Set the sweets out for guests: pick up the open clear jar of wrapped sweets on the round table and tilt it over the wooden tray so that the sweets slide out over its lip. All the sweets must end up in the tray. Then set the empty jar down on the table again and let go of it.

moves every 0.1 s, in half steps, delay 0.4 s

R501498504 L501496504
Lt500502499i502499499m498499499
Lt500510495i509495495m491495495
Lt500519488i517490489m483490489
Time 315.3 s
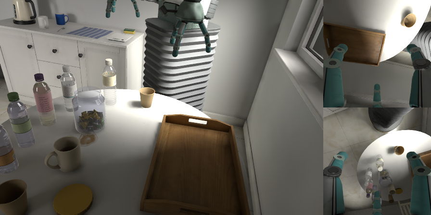C531 R457547527500600500551500414142t500418647i571541647m429541647e436505592 L526556447500600500449500586142t500582647i571459647m429459647e486514502

Lt500523483i521488484m479488484
Lt500519485i517490486m483490486
hold
Lt500503496
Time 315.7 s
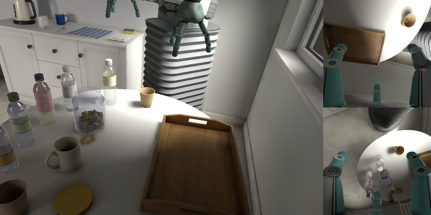C531 R457547527500600500551500414142t500418647i571541647m429541647e436505592 L526556447500600500449500586142t500585645i573458646m427458646e486514502

Lt500500499
hold
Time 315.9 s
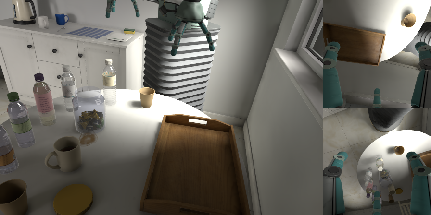C531 R457547527500600500551500414142t500418647i571541647m429541647e436505592 L526556447500600500449500586142t500599636i585451638m415451638e486514502

L500500502
L491510498501500504500
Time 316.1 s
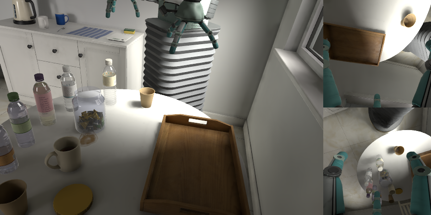C531 R457547527500600500551500414142t500418647i571541647m429541647e436505592 L526556447500600500449500586142t500609628i594446630m406446630e486514502

L479530490504498507500
L461552482507496515500e506522482
L444576475513494522500e509534476
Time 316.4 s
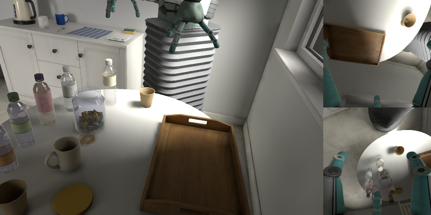C531 R457547527500600500551500414142t500418647i571541647m429541647e436505592 L526556447500600500449500586142t500609627i595445629m405445629e486514502

L425598473516492529500e512546469
L407614477522488536500e515550466
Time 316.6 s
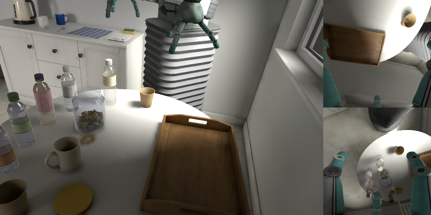C531 R457547527500600500551500414142t500418647i571541647m429541647e436505592 L526557447500600500449499586142t500609627i595445629m405445629e486514502

L392624484526484544500e517556466
L379626497533480550500e523560462
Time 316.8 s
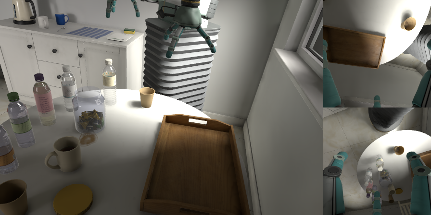C531 R457547527500600500551500414142t500418647i571541647m429541647e436505592 L524560446497600502448497586142t500609627i595445629m405445629e486515501

L369622507538476555500e525564464
L364608517543470558500e527568462
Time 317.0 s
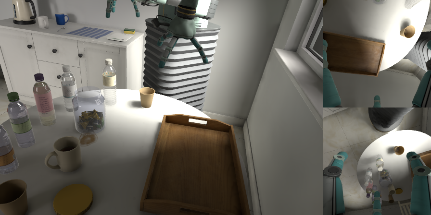C531 R457547527500600500551500414142t500418647i571541647m429541647e436505592 L518567444490599506447490584142t500609627i595445629m405445629e487519498

Re501500496 L366588522547468559500e529570465
L372564523550466561500e532568469
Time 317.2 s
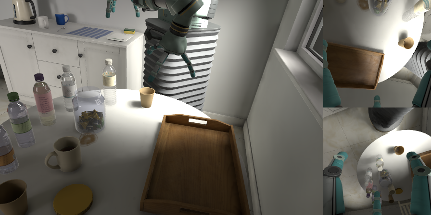C531 R457547527500600500551500414142t500418647i571541647m429541647e436505592 L506581441475596514445474580142t500609627i595445629m405445629e489523495

L384540521551466559500e534566468
L399518515551468557500e533562474
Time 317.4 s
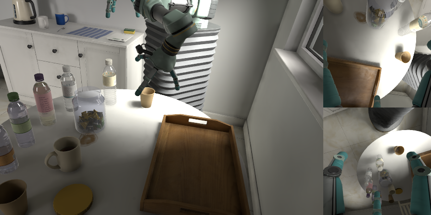C531 R457547527500600500551500414142t500418647i571541647m429541647e436505592 L494593441459588523446456572142t500609627i595445629m405445629e491529492

L416502508546470552500e530554479
L435488502541474547500e527548484
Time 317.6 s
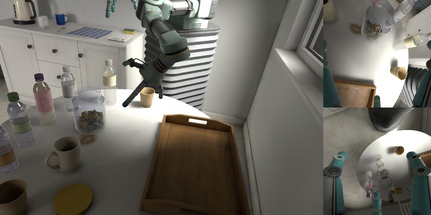C531 R457546527500600500551500414142t500418647i571541647m429541647e436505592 L481601443442575530449437559142t500609627i595445629m405445629e493535489

L453484498535478538500e524540487
L469482496527484529500e520532490
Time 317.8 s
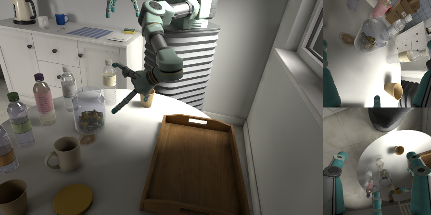C531 R457547527500600500551500414142t500418647i571541647m429541647e436505592 L469606445426558534457420542142t500609627i595445629m405445629e496540486

L481486498516490519500
L492490500508494510500
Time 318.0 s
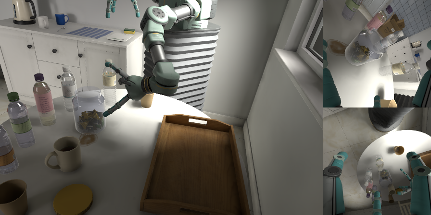C531 R457547527500600500551500414142t500418647i571541647m429541647e436505592 L463606446417544535465411529142t500609627i595445629m405445629e499545484

hold
L501496504
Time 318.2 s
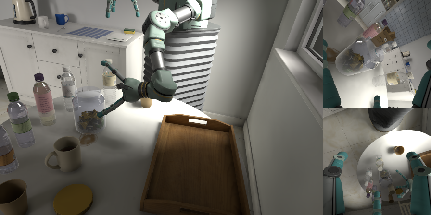C531 R457547527500600500551500414142t500418647i571541647m429541647e436505592 L457605445409527532476404515142t500609627i595445629m405445629e501548483

hold
hold
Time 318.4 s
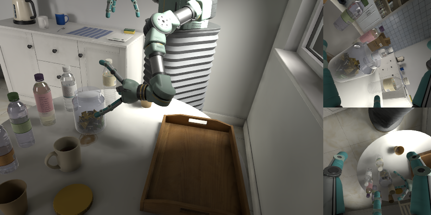C531 R457547527500600500551500414142t500418647i571541647m429541647e436505592 L453603445406516529485401505142t500609627i595445629m405445629e502549482

hold
hold
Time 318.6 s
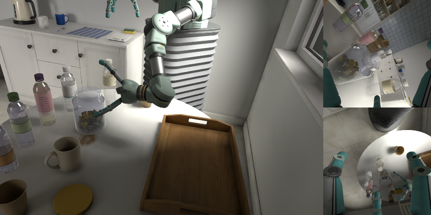C531 R457547527500600500551500414142t500418647i571541647m429541647e436505592 L453603444405513529487401504142t500609627i595445629m405445629e503550482

L501494506
L502492508
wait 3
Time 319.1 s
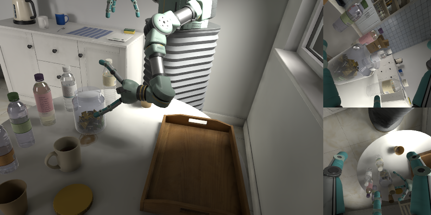C531 R457547527500600500551500414142t500418647i571541647m429541647e436505592 L453603444405514528487401504142t500609627i595445629m405445629e503550482

L487510507
L470528511
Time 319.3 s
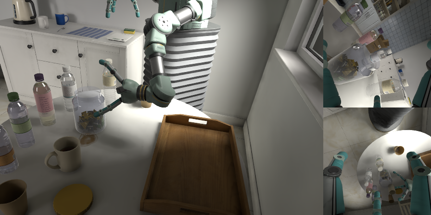C531 R457547527500600500551500414142t500418647i571541647m429541647e436505592 L453603445405514528487401504142t500609627i595445629m405445629e502549482

L448548517
L439558519e498590529
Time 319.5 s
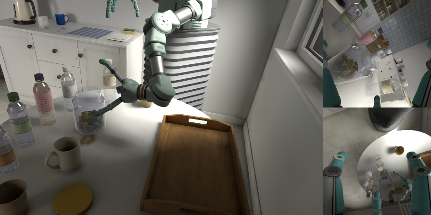C531 R457547527500600500551500414142t500418647i571541647m429541647e436505592 L453602445405514529487401504142t500609627i595445629m405445629e502549483

L441556519e504590530
L451548519
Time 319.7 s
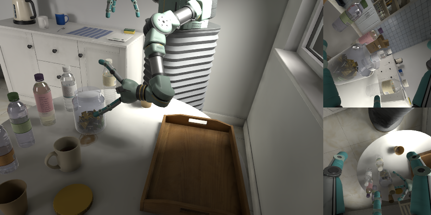C531 R457547527500600500551500414142t500418647i571541647m429541647e436505592 L452604445405514528487401504142t500609627i595445629m405445629e502550483

L464530516
L476520511
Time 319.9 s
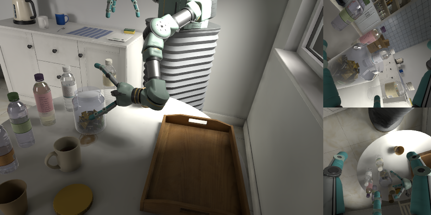C531 R457547527500600500551500414142t500418647i571541647m429541647e436505592 L448607446405513529487401504142t500609627i595445629m405445629e501554484

hold
L497502507
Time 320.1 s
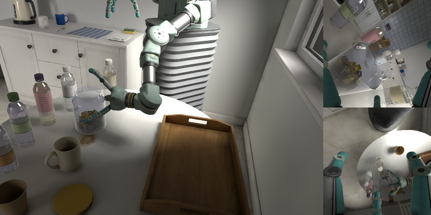C531 R457547527500600500551500414142t500418647i571541647m429541647e436505592 L441614448405514529487401504142t500609627i595445629m405445629e501562487

hold
hold
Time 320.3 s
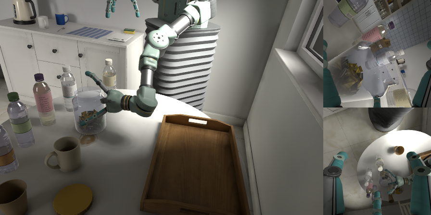C531 R457547527500600500551500414142t500418647i571541647m429541647e436505592 L438617449405513529487401504142t500609627i595445629m405445629e502567489

L501494504
Lt500499503i495503505m505503505
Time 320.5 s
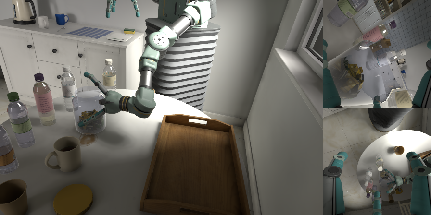C531 R457547527500600500551500414142t500418647i571541647m429541647e436505592 L437618449405513529487401504142t500609627i595445629m405445629e503569489

Lt500486513i485509513m515509513
Lt500474518i481511514m519511514
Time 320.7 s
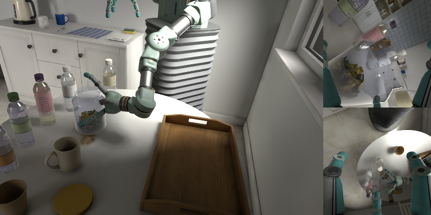C531 R457547527500600500551500414142t500418647i571541647m429541647e436505592 L437619449405514528487401504142t500609627i595445629m405445629e503569489

Lt500476516i480511513m520511513
Li480512510m520512510
Li479512508m521512508
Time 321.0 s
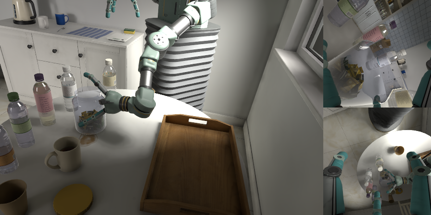C531 R457547527500600500551500414142t500418647i571541647m429541647e436505592 L437618449405514528487401504142t500609628i595445629m405445629e502569490

Li479512507m521512507
Li478512506m522512506
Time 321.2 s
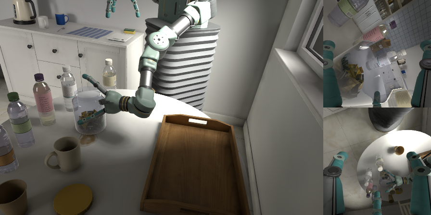C531 R457547527500600500551500414142t500418647i571541647m429541647e436505592 L437619449405514528487401504142t500597638i584451639m416451639e503569490

Li477510505m523510505
Li477506504m523507504
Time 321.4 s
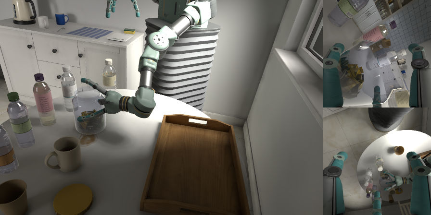C531 R457547527500600500551500414142t500418647i571541647m429541647e436505592 L437619449405514528487401504142t500584646i573458645m427458645e503569490

Li477504504m522504504
hold
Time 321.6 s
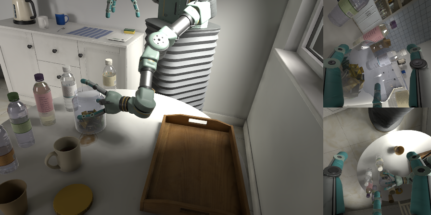C531 R457547527500600500551500414142t500418647i571541647m429541647e436505592 L437619449405514529487401504142t500582647i569462647m431462647e503569490

hold
hold
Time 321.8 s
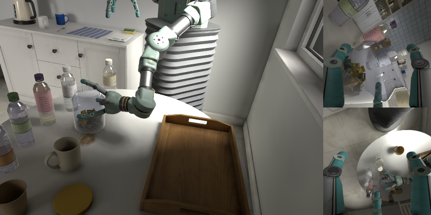C531 R457547527500600500551500414142t500418647i571541647m429541647e436505592 L437619449405514528487401504140t500582647i568465648m432465648e503569489

hold
L503492505
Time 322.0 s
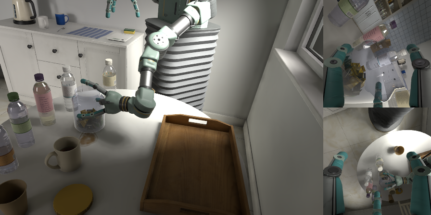C531 R457547527500600500551500414142t500418647i571541647m429541647e436505592 L437619449405514528487401504139t500582647i567466648m433466648e503569490

hold
hold
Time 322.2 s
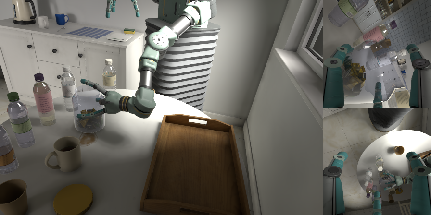C531 R457547527500600500551500414142t500418647i571541647m429541647e436505592 L437619449405514528487401504139t500582647i567466648m433466648e503569490

hold
L505478503
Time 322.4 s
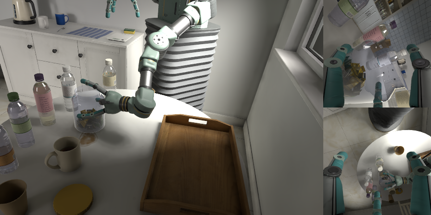C531 R457547527500600500551500414142t500418647i571541647m429541647e436505592 L437619449405514528487401504139t500582647i567466648m433466648e503569490

L510462500
L523442491498496500500
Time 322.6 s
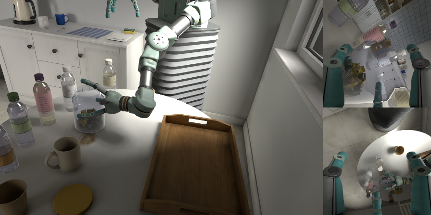C531 R457547527500600500551500414142t500418647i571541647m429541647e436505592 L437618449405514529487401504139t500582647i567466648m433466648e502569490

L541430483498492500500
L565426470493484504500
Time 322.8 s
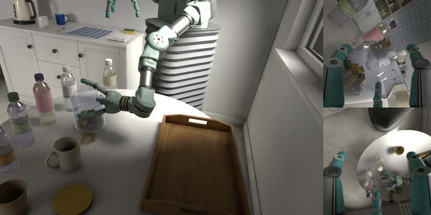C531 R457547527500600500551500414142t500418647i571541647m429541647e436505592 L437618449405514529487401504139t500582647i567465648m433466648e502569490

L585432459485476505500
L600446452477474505500
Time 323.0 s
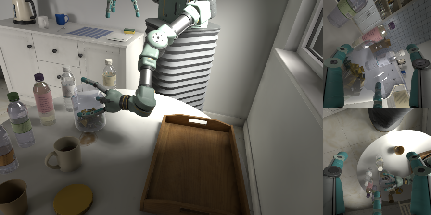C531 R457547527500600500551500414142t500418647i571541647m429541647e436505592 L437616449405514528487401504139t500582647i567465648m433466648e501566490

L608458448472474504500
L609468446472476502500
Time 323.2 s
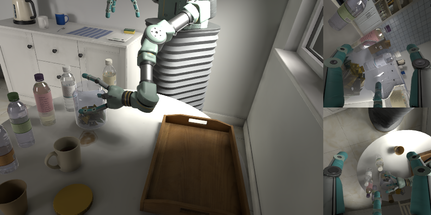C531 R457547527500600500551500414142t500418647i571541647m429541647e436505592 L440611447404514526487401504139t500582647i567465648m433466648e498560489

L609474444472476502500
L609480444474478501500
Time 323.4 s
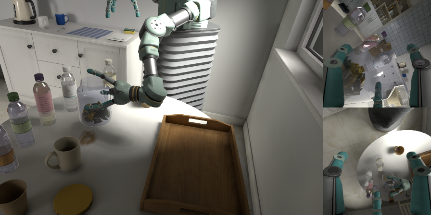C531 R457547527500600500551500414142t500418647i571541647m429541647e436505592 L445606445403513521488401506139t500582647i567465648m433466648e497553488

L611484444473478500500
L611488444475478497500e552510464
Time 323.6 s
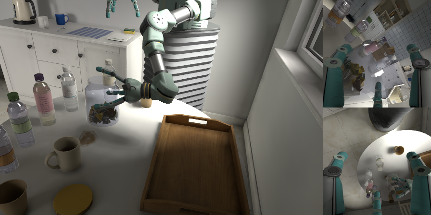C531 R457547527500600500551500414142t500418647i571541647m429541647e436505592 L457601438401513509488402514139t500582647i567465648m433466648e499548485

L611490444475478497500e554516466
L611494444475480497500
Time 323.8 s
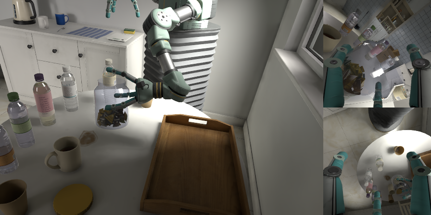C531 R457547527500600500551500414142t500418647i571541647m429541647e436505592 L466599433401513501487403522139t500582647i567465648m433466648e502545481

L611496444474480495500
L611498444476480495500
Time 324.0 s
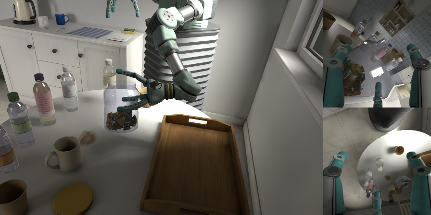C531 R457547527500600500551500414142t500418647i571541647m429541647e436505592 L474598428401513495486405527139t500582647i567465648m433466648e507544478

L611498444476480495500
L611502444478482494500
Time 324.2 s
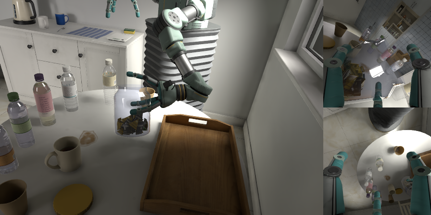C531 R457547527500600500551500414142t500418647i571541647m429541647e436505592 L486597421402513485482408535139t500582647i566465648m433466648e512544475

L609502444478482492500
L609504444478482492500e569552487
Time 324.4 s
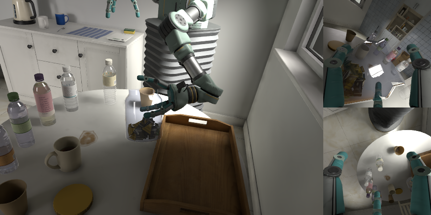C531 R457547527500600500551500414142t500418647i571541647m429541647e436505592 L496597416403513478479411540139t500582647i566465648m433466648e518546471

L609506444478480490500
L611508444479482490500
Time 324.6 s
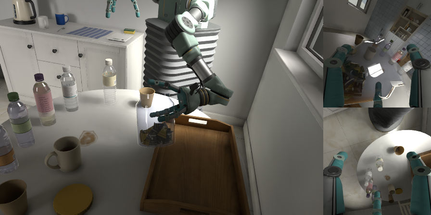C531 R457547527500600500551500414142t500418647i571541647m429541647e436505592 L506598410405513471475414545139t500582647i566465648m433466648e524547468

L609508444479482490500
L611508444479482490500
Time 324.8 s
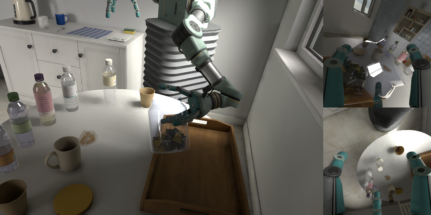C531 R457547527500600500551500414142t500418647i571541647m429541647e436505592 L516598404407512465471418549139t500582647i566465648m433466648e531550466

L607510447481482490500
L594508453484484491500
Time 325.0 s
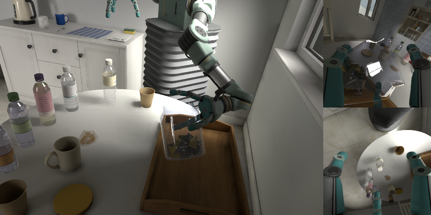C531 R457547527500600500551500414142t500418647i571541647m429541647e436505592 L526599399410512459466422553139t500582647i566465648m433466648e537554465

L574506464488488492500
L545502480493492495500
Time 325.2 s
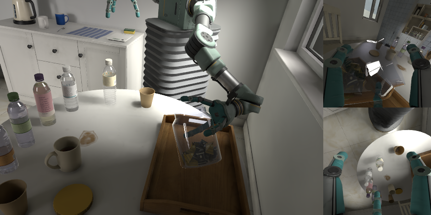C531 R457547527500600500551500414142t500418647i571541647m429541647e436505592 L536601393412513454460427555139t500582647i566465648m433466648e545559465

hold
hold
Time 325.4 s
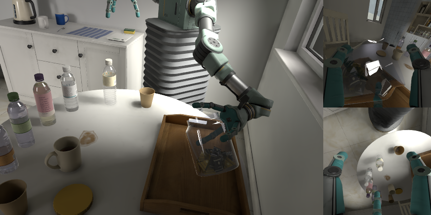C531 R457547527500600500551500414142t500418647i571541647m429541647e436505592 L546602387415512448455431557139t500582647i566465648m433466648e553564465

L499494504498498498500
hold
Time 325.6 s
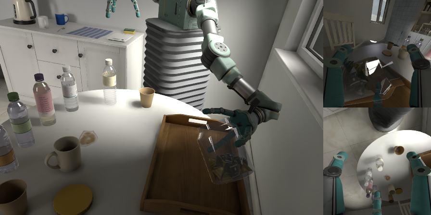C531 R458547527500600500551500414142t500418647i571541647m429541647e436505592 L552603384417512445452434558139t500582647i566465648m433466648e561567466

L501494504
L501494504498500498500
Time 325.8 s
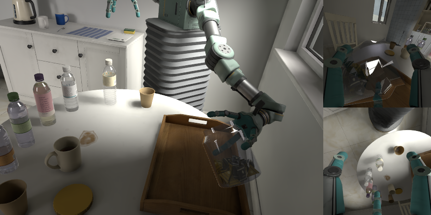C531 R458547527500600500551500414142t500418647i571541647m429541647e435505592 L556604382418512443450436558139t500582647i566465648m433466648e564568467

L501500504489502494500
L499506506481504488500
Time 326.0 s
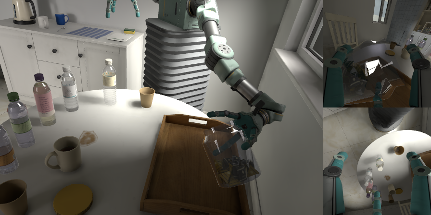C531 R457547527500600500551500414142t500418647i571541647m429541647e435505592 L556604382419513443450436558139t500582647i566465648m433466648e564568467

L496516509472504482500
L496520509466504476500
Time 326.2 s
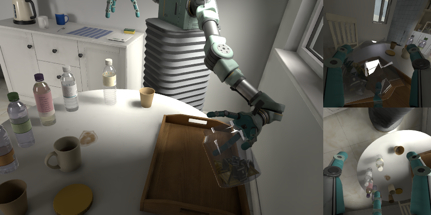C531 R457547527500600500551500414142t500418647i571541647m429541647e435505592 L556604382419513443449436558139t500582647i566465648m433466648e563568467

L492524510462504473500
L492526512462506473500
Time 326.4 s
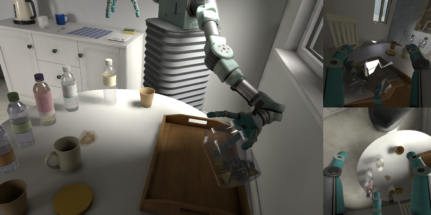C531 R457547527500600500551500414142t500418647i571541647m429541647e436505592 L556604382419512443449438559139t500582647i566465648m433466648e564569467

L493528514462506473500
L493528514462506473500
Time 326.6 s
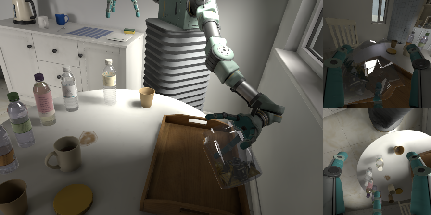C531 R457547527500600500551500414142t500418647i571541647m429541647e436505592 L556605382419512443447445564139t500582647i566465648m433467648e565571468

L491526514462504473500
L489526515462504473500
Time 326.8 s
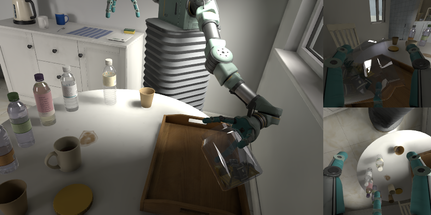C531 R457547527500600500551500414142t500418647i571541647m429541647e436505592 L555608382419512443444457571139t500582647i566465648m432467648e565573469

L489522517462504473500
L489520517464506473500
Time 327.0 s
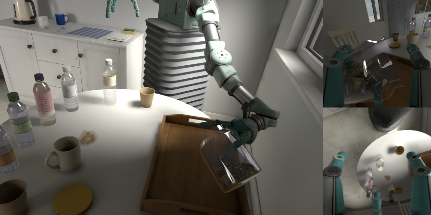C531 R457547527500600500551500414142t500418647i571541647m429541647e436505592 L555611383419512443442471576139t500582647i566465648m432467648e565576470

L491516516464506475500
L493512514464506475500
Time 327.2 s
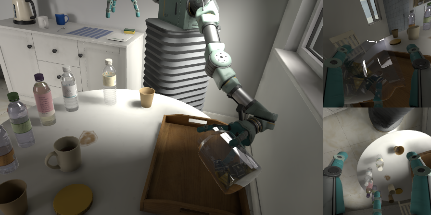C531 R457547527500600500551500414142t500418647i571541647m429541647e436505592 L554614384419512443442484580139t500582647i566465648m432467648e566578471

L493510514464504477500
L493508514466504476500
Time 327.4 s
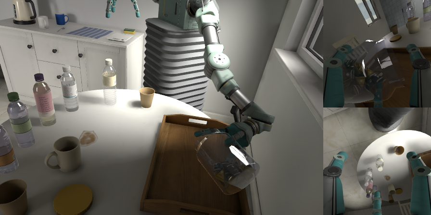C531 R457547527500600500551500414142t500418647i571541647m429541647e436505592 L553617385419512442442499581139t500582647i566465648m432467648e565580472

L494506511469504478500
L496504509471504480500
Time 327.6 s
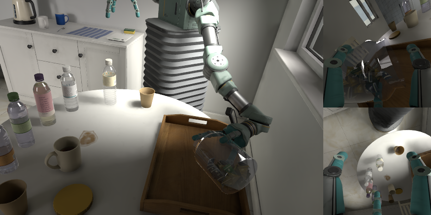C531 R457547527500600500551500414142t500418647i571541647m429541647e436505592 L552619386419512443444512582138t500582647i566465648m432468648e564582473

L496502509473504481500
L496500509474504483500
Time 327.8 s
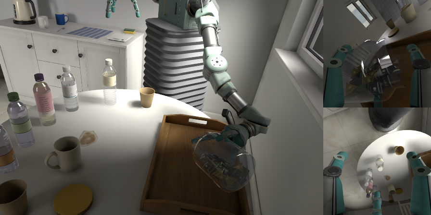C531 R457547527500600500551500414142t500418647i571541647m429541647e436505592 L551621387419512443447525581138t500582647i565465648m432468648e564583474

L498496509474504483500
L499492506473504481500
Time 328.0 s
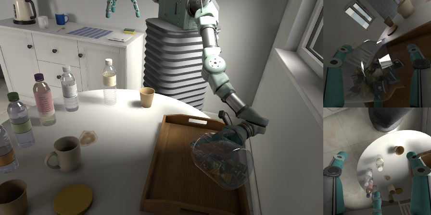C531 R457547527500600500551500414142t500418647i571541647m429541647e436505592 L551622387419512442450537578138t500582647i566466648m432468648e563585475

L499490506473504481500
L499490506473504481500
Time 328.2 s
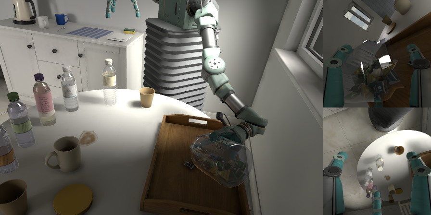C531 R457547527500600500551500414142t500418647i571541647m429541647e436505592 L550623387419512442452544576138t500582647i566466648m432468648e563585475

L499490506474504483500
L497492507474504483500e500498498
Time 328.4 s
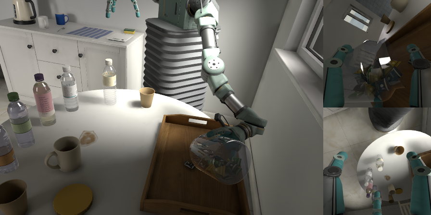C531 R457547527500600500551500414142t500418647i571541647m429541647e436505592 L550623388419512442456552573138t500582647i566466648m432468648e563586476

L497492507474504483500
L498492509473504481500
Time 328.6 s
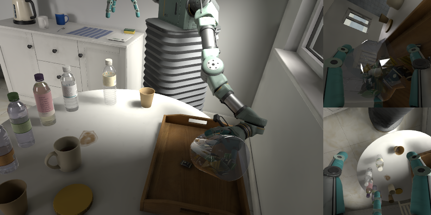C531 R457547527500600500551500414142t500418647i571541647m429541647e436505592 L550623388419512443462563568138t500582647i566466648m432468648e562586476

L498492511473504481500
L496492511473504481500
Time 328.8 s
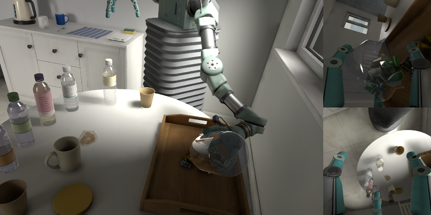C531 R457547527500600500551500414142t500418647i571541647m429541647e436505592 L550623388419512442465568564138t500582647i566466648m432468648e562587476

L494490511474504483500
L495490513473504481500
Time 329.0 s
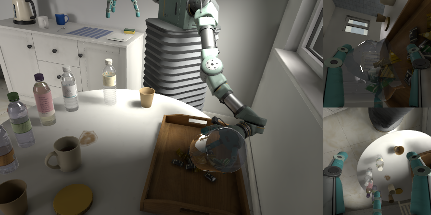C531 R457547527500600500551500414142t500418647i571541647m429541647e436505592 L549622388419512443471577557138t500582647i566466648m432468648e561586476

L495490515472504482500t500500499
L495490515471504480500
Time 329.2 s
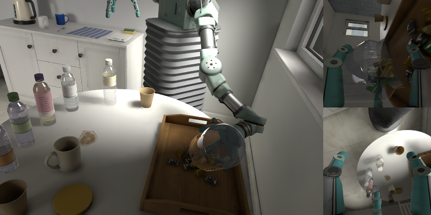C531 R457547527500600500551500414142t500418647i571541647m429541647e436505592 L549622389419512443476583551138t500582647i566466648m432468648e560587476

L495490513474504483500t500501499
L494490511479502486500t500501500
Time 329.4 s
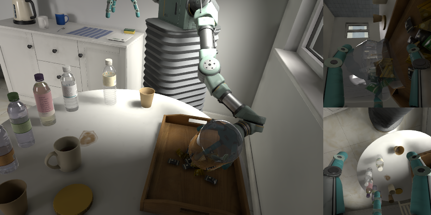C531 R457547527500600500551500414142t500418647i571541647m429541647e436505592 L549622390419512443482588544138t500582647i566466648m432468648e559587477

L496494509486502491500
L499494506
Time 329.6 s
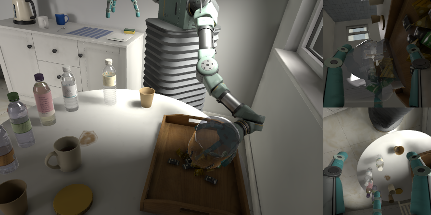C531 R457547527500600500551500414142t500418647i571541647m429541647e436505592 L548622390419512443486591539138t500582647i566466648m432468648e557588477

hold
hold
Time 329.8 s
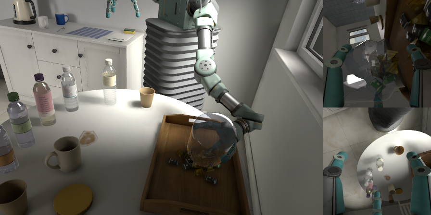C531 R457547527500600500551500414142t500418647i571541647m429541647e436505592 L548621391419512442494596529138t500582646i566466648m432468648e555588478

hold
hold
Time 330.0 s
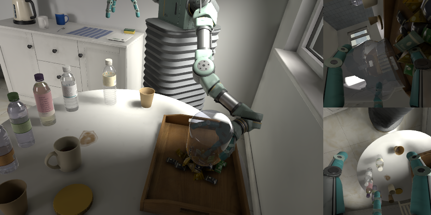C531 R457547527500600500551500414142t500418647i571541647m429541647e436505592 L547621392419512442497597524139t500583646i566466648m432467648e554589478

hold
hold
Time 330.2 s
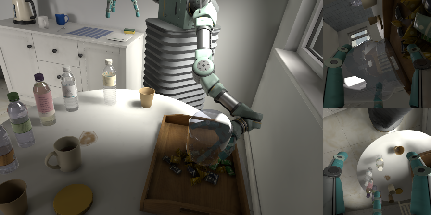C531 R457547527500600500551500414142t500418647i571541647m429541647e436505592 L547621392419512442498597523138t500583647i566466648m432467648e554589478

L499480504510498508500
L495462505522498516500e477476487
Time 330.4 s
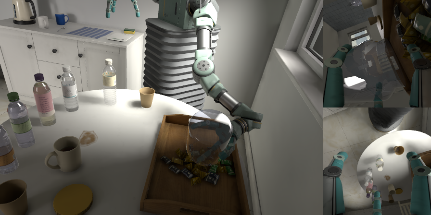C531 R457547527500600500551500414142t500418647i571541647m429541647e436505592 L547621392419512442498597523138t500583647i566466648m432467648e554589478

L488442511534496524500e453462479
L477432515543494530500e438452478
L462430522553496536500e433442475
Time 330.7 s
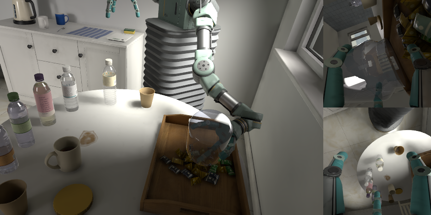C531 R457547527500600500551500414142t500418647i571541647m429541647e436505592 L547621392419512442498597523138t500583647i566466648m432467648e554589478

L449432529557502539500
L440438535560506540500
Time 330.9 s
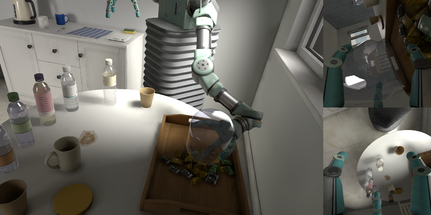C531 R457547527500600500551500414142t500418647i571541647m429541647e436505592 L547619392419512442494596529138t500583647i566466648m432468648e552587477

L431446539562510540500
L419454544563512538500
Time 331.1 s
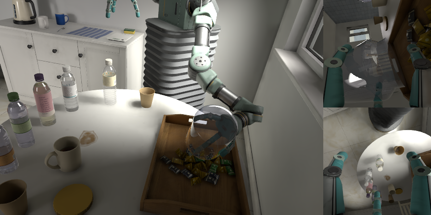C531 R457547527500600500551500414142t500418647i571541647m429541647e436505592 L545613393419512443485590540138t500583647i566466648m432468648e547583475

L412460547565514535500
L406464551566514531500
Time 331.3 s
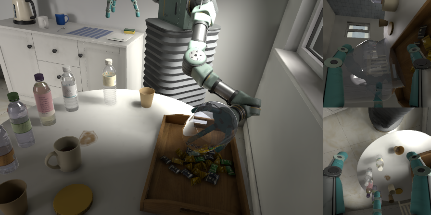C531 R457547527500600500551500414142t500418647i571541647m429541647e436505592 L542609395418513443477583551138t500583647i566466648m432467648e540577473

L403468553565516529500
L398474557565516527500
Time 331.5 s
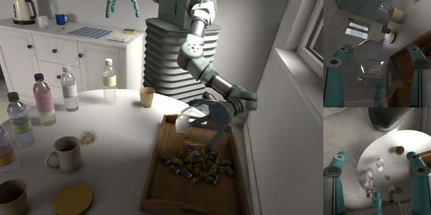C531 R457547527500600500551500414142t500418647i571541647m429541647e436505592 L535603398415512449467564570138t500583647i566466648m432467648e535569471

L396478557567518525500
L394484557568518520500
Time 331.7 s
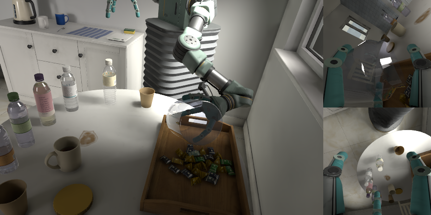C531 R457547527500600500551500414142t500418647i571541647m429541647e436505592 L527599403412512455464544582138t500583647i566466648m432467648e530561470

L393486555567518516500
L393490555566518515500
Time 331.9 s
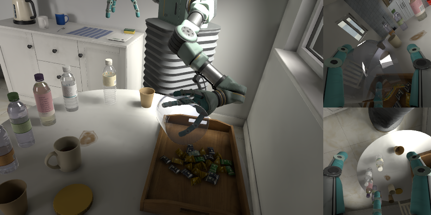C531 R457547527500600500551500414142t500418647i571541647m429541647e436505592 L518597407409513461465523591138t500583647i566466648m432467648e525554469

L394492557566518513500
L394496557567518508500
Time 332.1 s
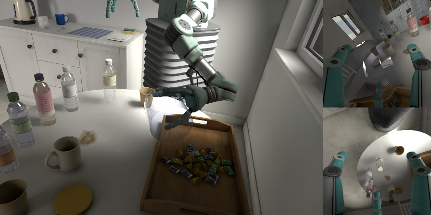C531 R457547527500600500551500414142t500418647i571541647m429541647e436505592 L510595411407512467467506594138t500583647i566466648m432467648e520549470

L392498558567518506500
L393504555568518502500
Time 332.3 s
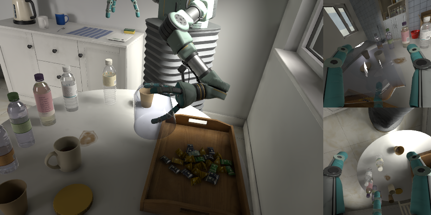C531 R457547527500600500551500414142t500418647i571541647m429541647e436505592 L498594417404513477474478594138t500583647i566466648m432467648e516545472

L393508555569518500500e458518533
L397512555571518497500
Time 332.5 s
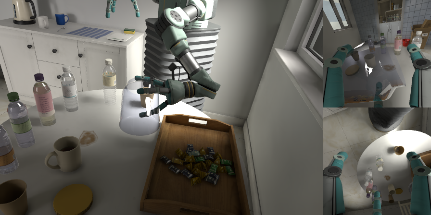C531 R457547527500600500551500414142t500418647i571541647m429541647e436505592 L488594422402513485481458589138t500583647i566466648m432467648e511543475

L401518554571516495500
L406522551570514491500
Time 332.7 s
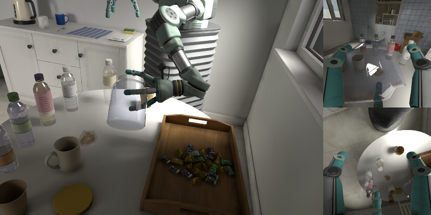C531 R457547527500600500551500414142t500418647i571541647m429541647e436505592 L478594428401513493487439578139t500583647i566466648m432467648e507541478

L412528547569514489500
L417538544561516487500e494560520
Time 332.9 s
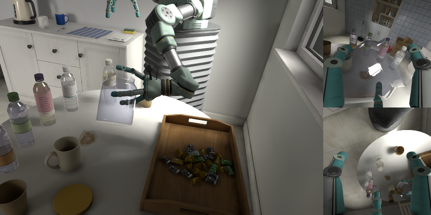C531 R457547527500600500551500414142t500418647i571541647m429541647e436505592 L469595432401513502491424564139t500583647i566466648m432467648e503542480

L425550541548516488500e502584520
L438560536529512492500e507598525
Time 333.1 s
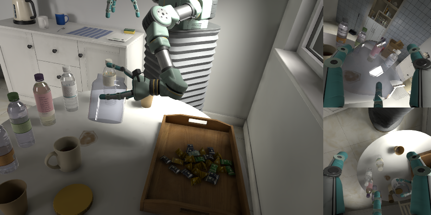C531 R457547527500600500551500414142t500418647i571541647m429541647e436505592 L461596436401513509493414550139t500583647i566466648m432467648e500543483

L453564530e513596522
L472560520
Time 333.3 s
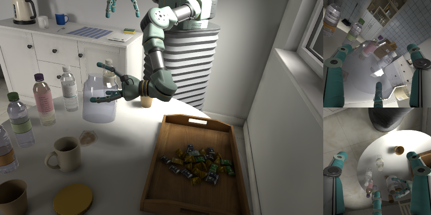C531 R457547527500600500551500414142t500418647i571541647m429541647e436505592 L451599442403513518492404525139t500583647i566466648m432467648e499546485

L484550514
L497536507
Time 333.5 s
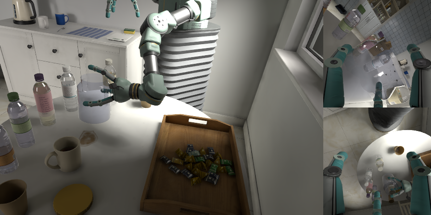C531 R457547527500600500551500414142t500418647i571541647m429541647e436505592 L445603444404513524490401512139t500583647i566466648m432467648e498552486

L501522504500500500500
L503508503
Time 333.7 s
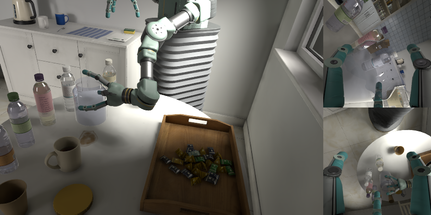C531 R457547527500600500551500414142t500418647i571541647m429541647e436505592 L439610448405513529487401504139t500583647i566466648m432467648e499561489

hold
hold
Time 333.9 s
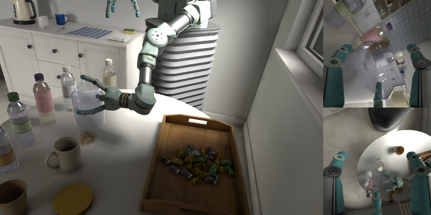C531 R457547527500600500551500414142t500418647i571541647m429541647e436505592 L437616449405513529487401504139t500583647i566466648m432467648e501566489

hold
hold
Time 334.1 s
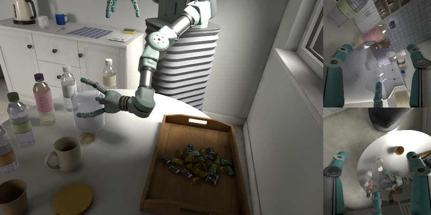C531 R457547527500600500551500414142t500418647i571541647m429541647e436505592 L436618449405513529488401504139t500583647i566466648m432467648e503570489

hold
L503494503
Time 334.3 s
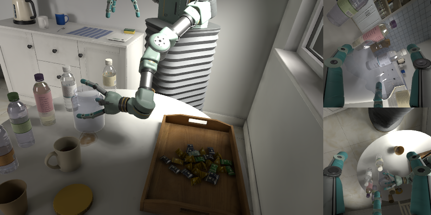C531 R457547527500600500551500414142t500418647i571541647m429541647e436505592 L436619449405513529487401504139t500583647i566466648m432467648e504570489

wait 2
Li509495497m490494496
Li517490492m482489491
Li520488489m480488489
Li519488487m481488487
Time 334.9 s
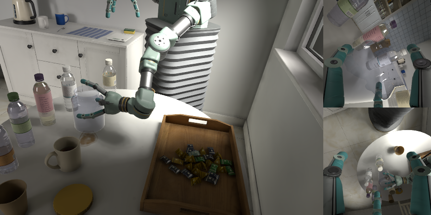C531 R457547527500600500551500414142t500418647i571541647m429541647e436505592 L436619449405513529487401504139t500583647i566466648m432467648e504570489

Li510492492m492492493
Li503495497m499495498
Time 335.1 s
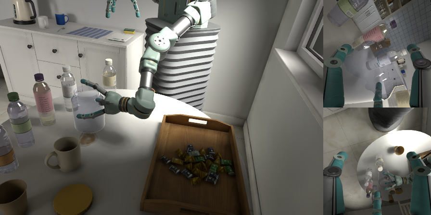C531 R457547527500600500551500414142t500418647i571541647m429541647e436505592 L436619449405513529487401504142t500583647i569464648m429465647e504570489

Li499498501m503498502
Lt500499500i498500502m503500502
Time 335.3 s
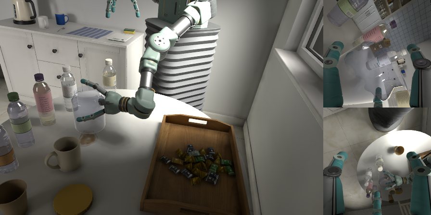C531 R457547527500600500551500414142t500418647i571541647m429541647e436505592 L436619449405513529487401504142t500583647i579458643m418458642e504570489

Lm503500502
hold
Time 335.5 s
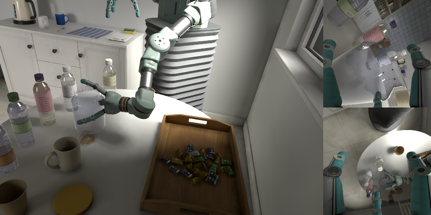C531 R457547527500600500551500414142t500418647i571541647m429541647e436505592 L436619449405513529487401504142t500583647i588451636m410452635e504570489

Lm501500500
Li499500500
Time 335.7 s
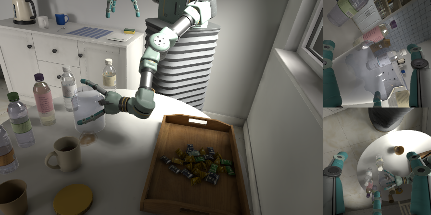C531 R457547527500600500551500414142t500418647i571541647m429541647e436505592 L436619449405513529487401504142t500583647i588450636m412450636e504570489

hold
L505492503
L516478501
L530460496
L547432492
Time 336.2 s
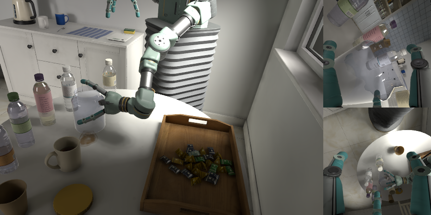C531 R457547527500600500551500414142t500418647i571541647m429541647e436505592 L436619449405513529487401504142t500582647i586451637m415451638e504570489

L559410489500498500500
L565394488
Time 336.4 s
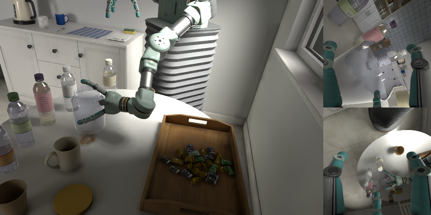C531 R457547527500600500551500414142t500418647i571541647m429541647e436505592 L437619449405513529487401504142t500582647i586451637m414451637e504570489

L561390487
L551400489
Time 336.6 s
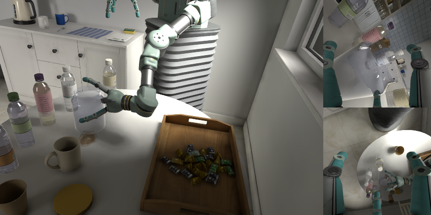C531 R457547527500600500551500414142t500418647i571541647m429541647e436505592 L440615448405513529487401504142t500582647i586451637m414451637e502567489

L539418492
L524450497
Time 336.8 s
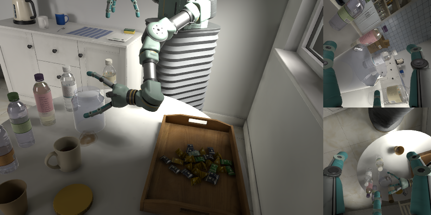C531 R457547527500600500551500414142t500418647i571541647m429541647e436505592 L445607447405513528487401504142t500582647i586451637m414451637e500559487

L512476499
L503492503
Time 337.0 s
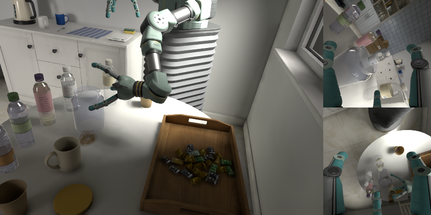C531 R457547527500600500551500414142t500418647i571541647m429541647e436505592 L450598445405513527487401503142t500582647i586451637m414451637e499549485

hold
hold
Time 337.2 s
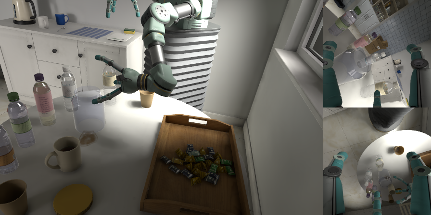C531 R457547527500600500551500414142t500418647i571541647m429541647e436505592 L454591444405513528487401503142t500582647i586451637m414451637e499541484

hold
hold
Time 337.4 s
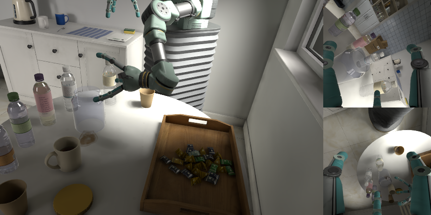C531 R457547527500600500551500414142t500418647i571541647m429541647e436505592 L454590444405513528487401503142t500582647i586451637m414451637e500538483

hold
L500498502
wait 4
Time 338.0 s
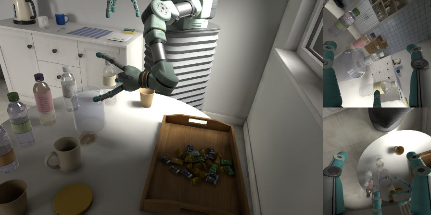C531 R457547527500600500551500414142t500418647i571541647m429541647e436505592 L454589444405513528487401503142t500582647i586451637m414451637e500538483

hold
hold
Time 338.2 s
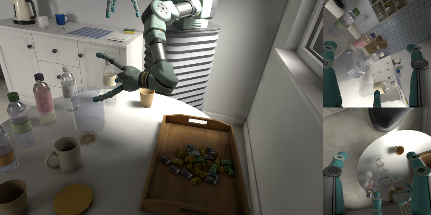C531 R457547527500600500551500414142t500418647i571541647m429541647e436505592 L454590444405513528487401503142t500582647i586451637m414451637e500538483

hold
hold
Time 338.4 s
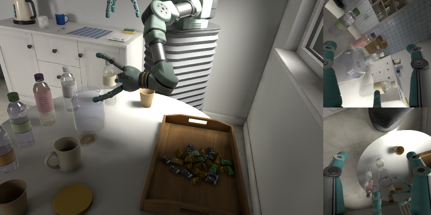C531 R457547527500600500551500414142t500418647i571541647m429541647e436505592 L454590444405513528487401503142t500582647i586451637m414451637e500538483

hold
hold
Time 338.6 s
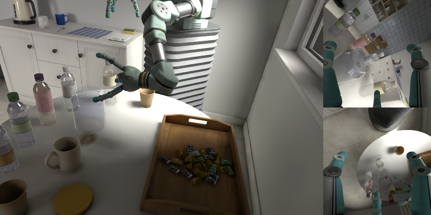C531 R457547527500600500551500414142t500418647i571541647m429541647e436505592 L454590444405513528487401503142t500582647i586451637m414451637e500538483

hold
hold
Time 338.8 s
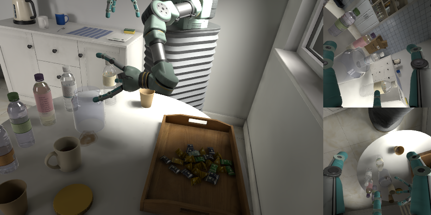C531 R457547527500600500551500414142t500418647i571541647m429541647e436505592 L454590444405513528487401503142t500582647i586451637m414451637e500538483

hold
hold
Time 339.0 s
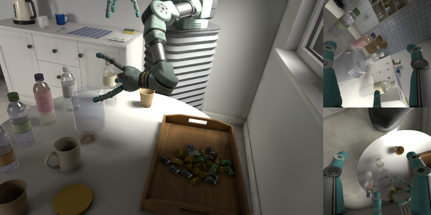C531 R457547527500600500551500414142t500418647i571541647m429541647e436505592 L454590444405513528487401503142t500582647i586451637m414451637e500538483

done
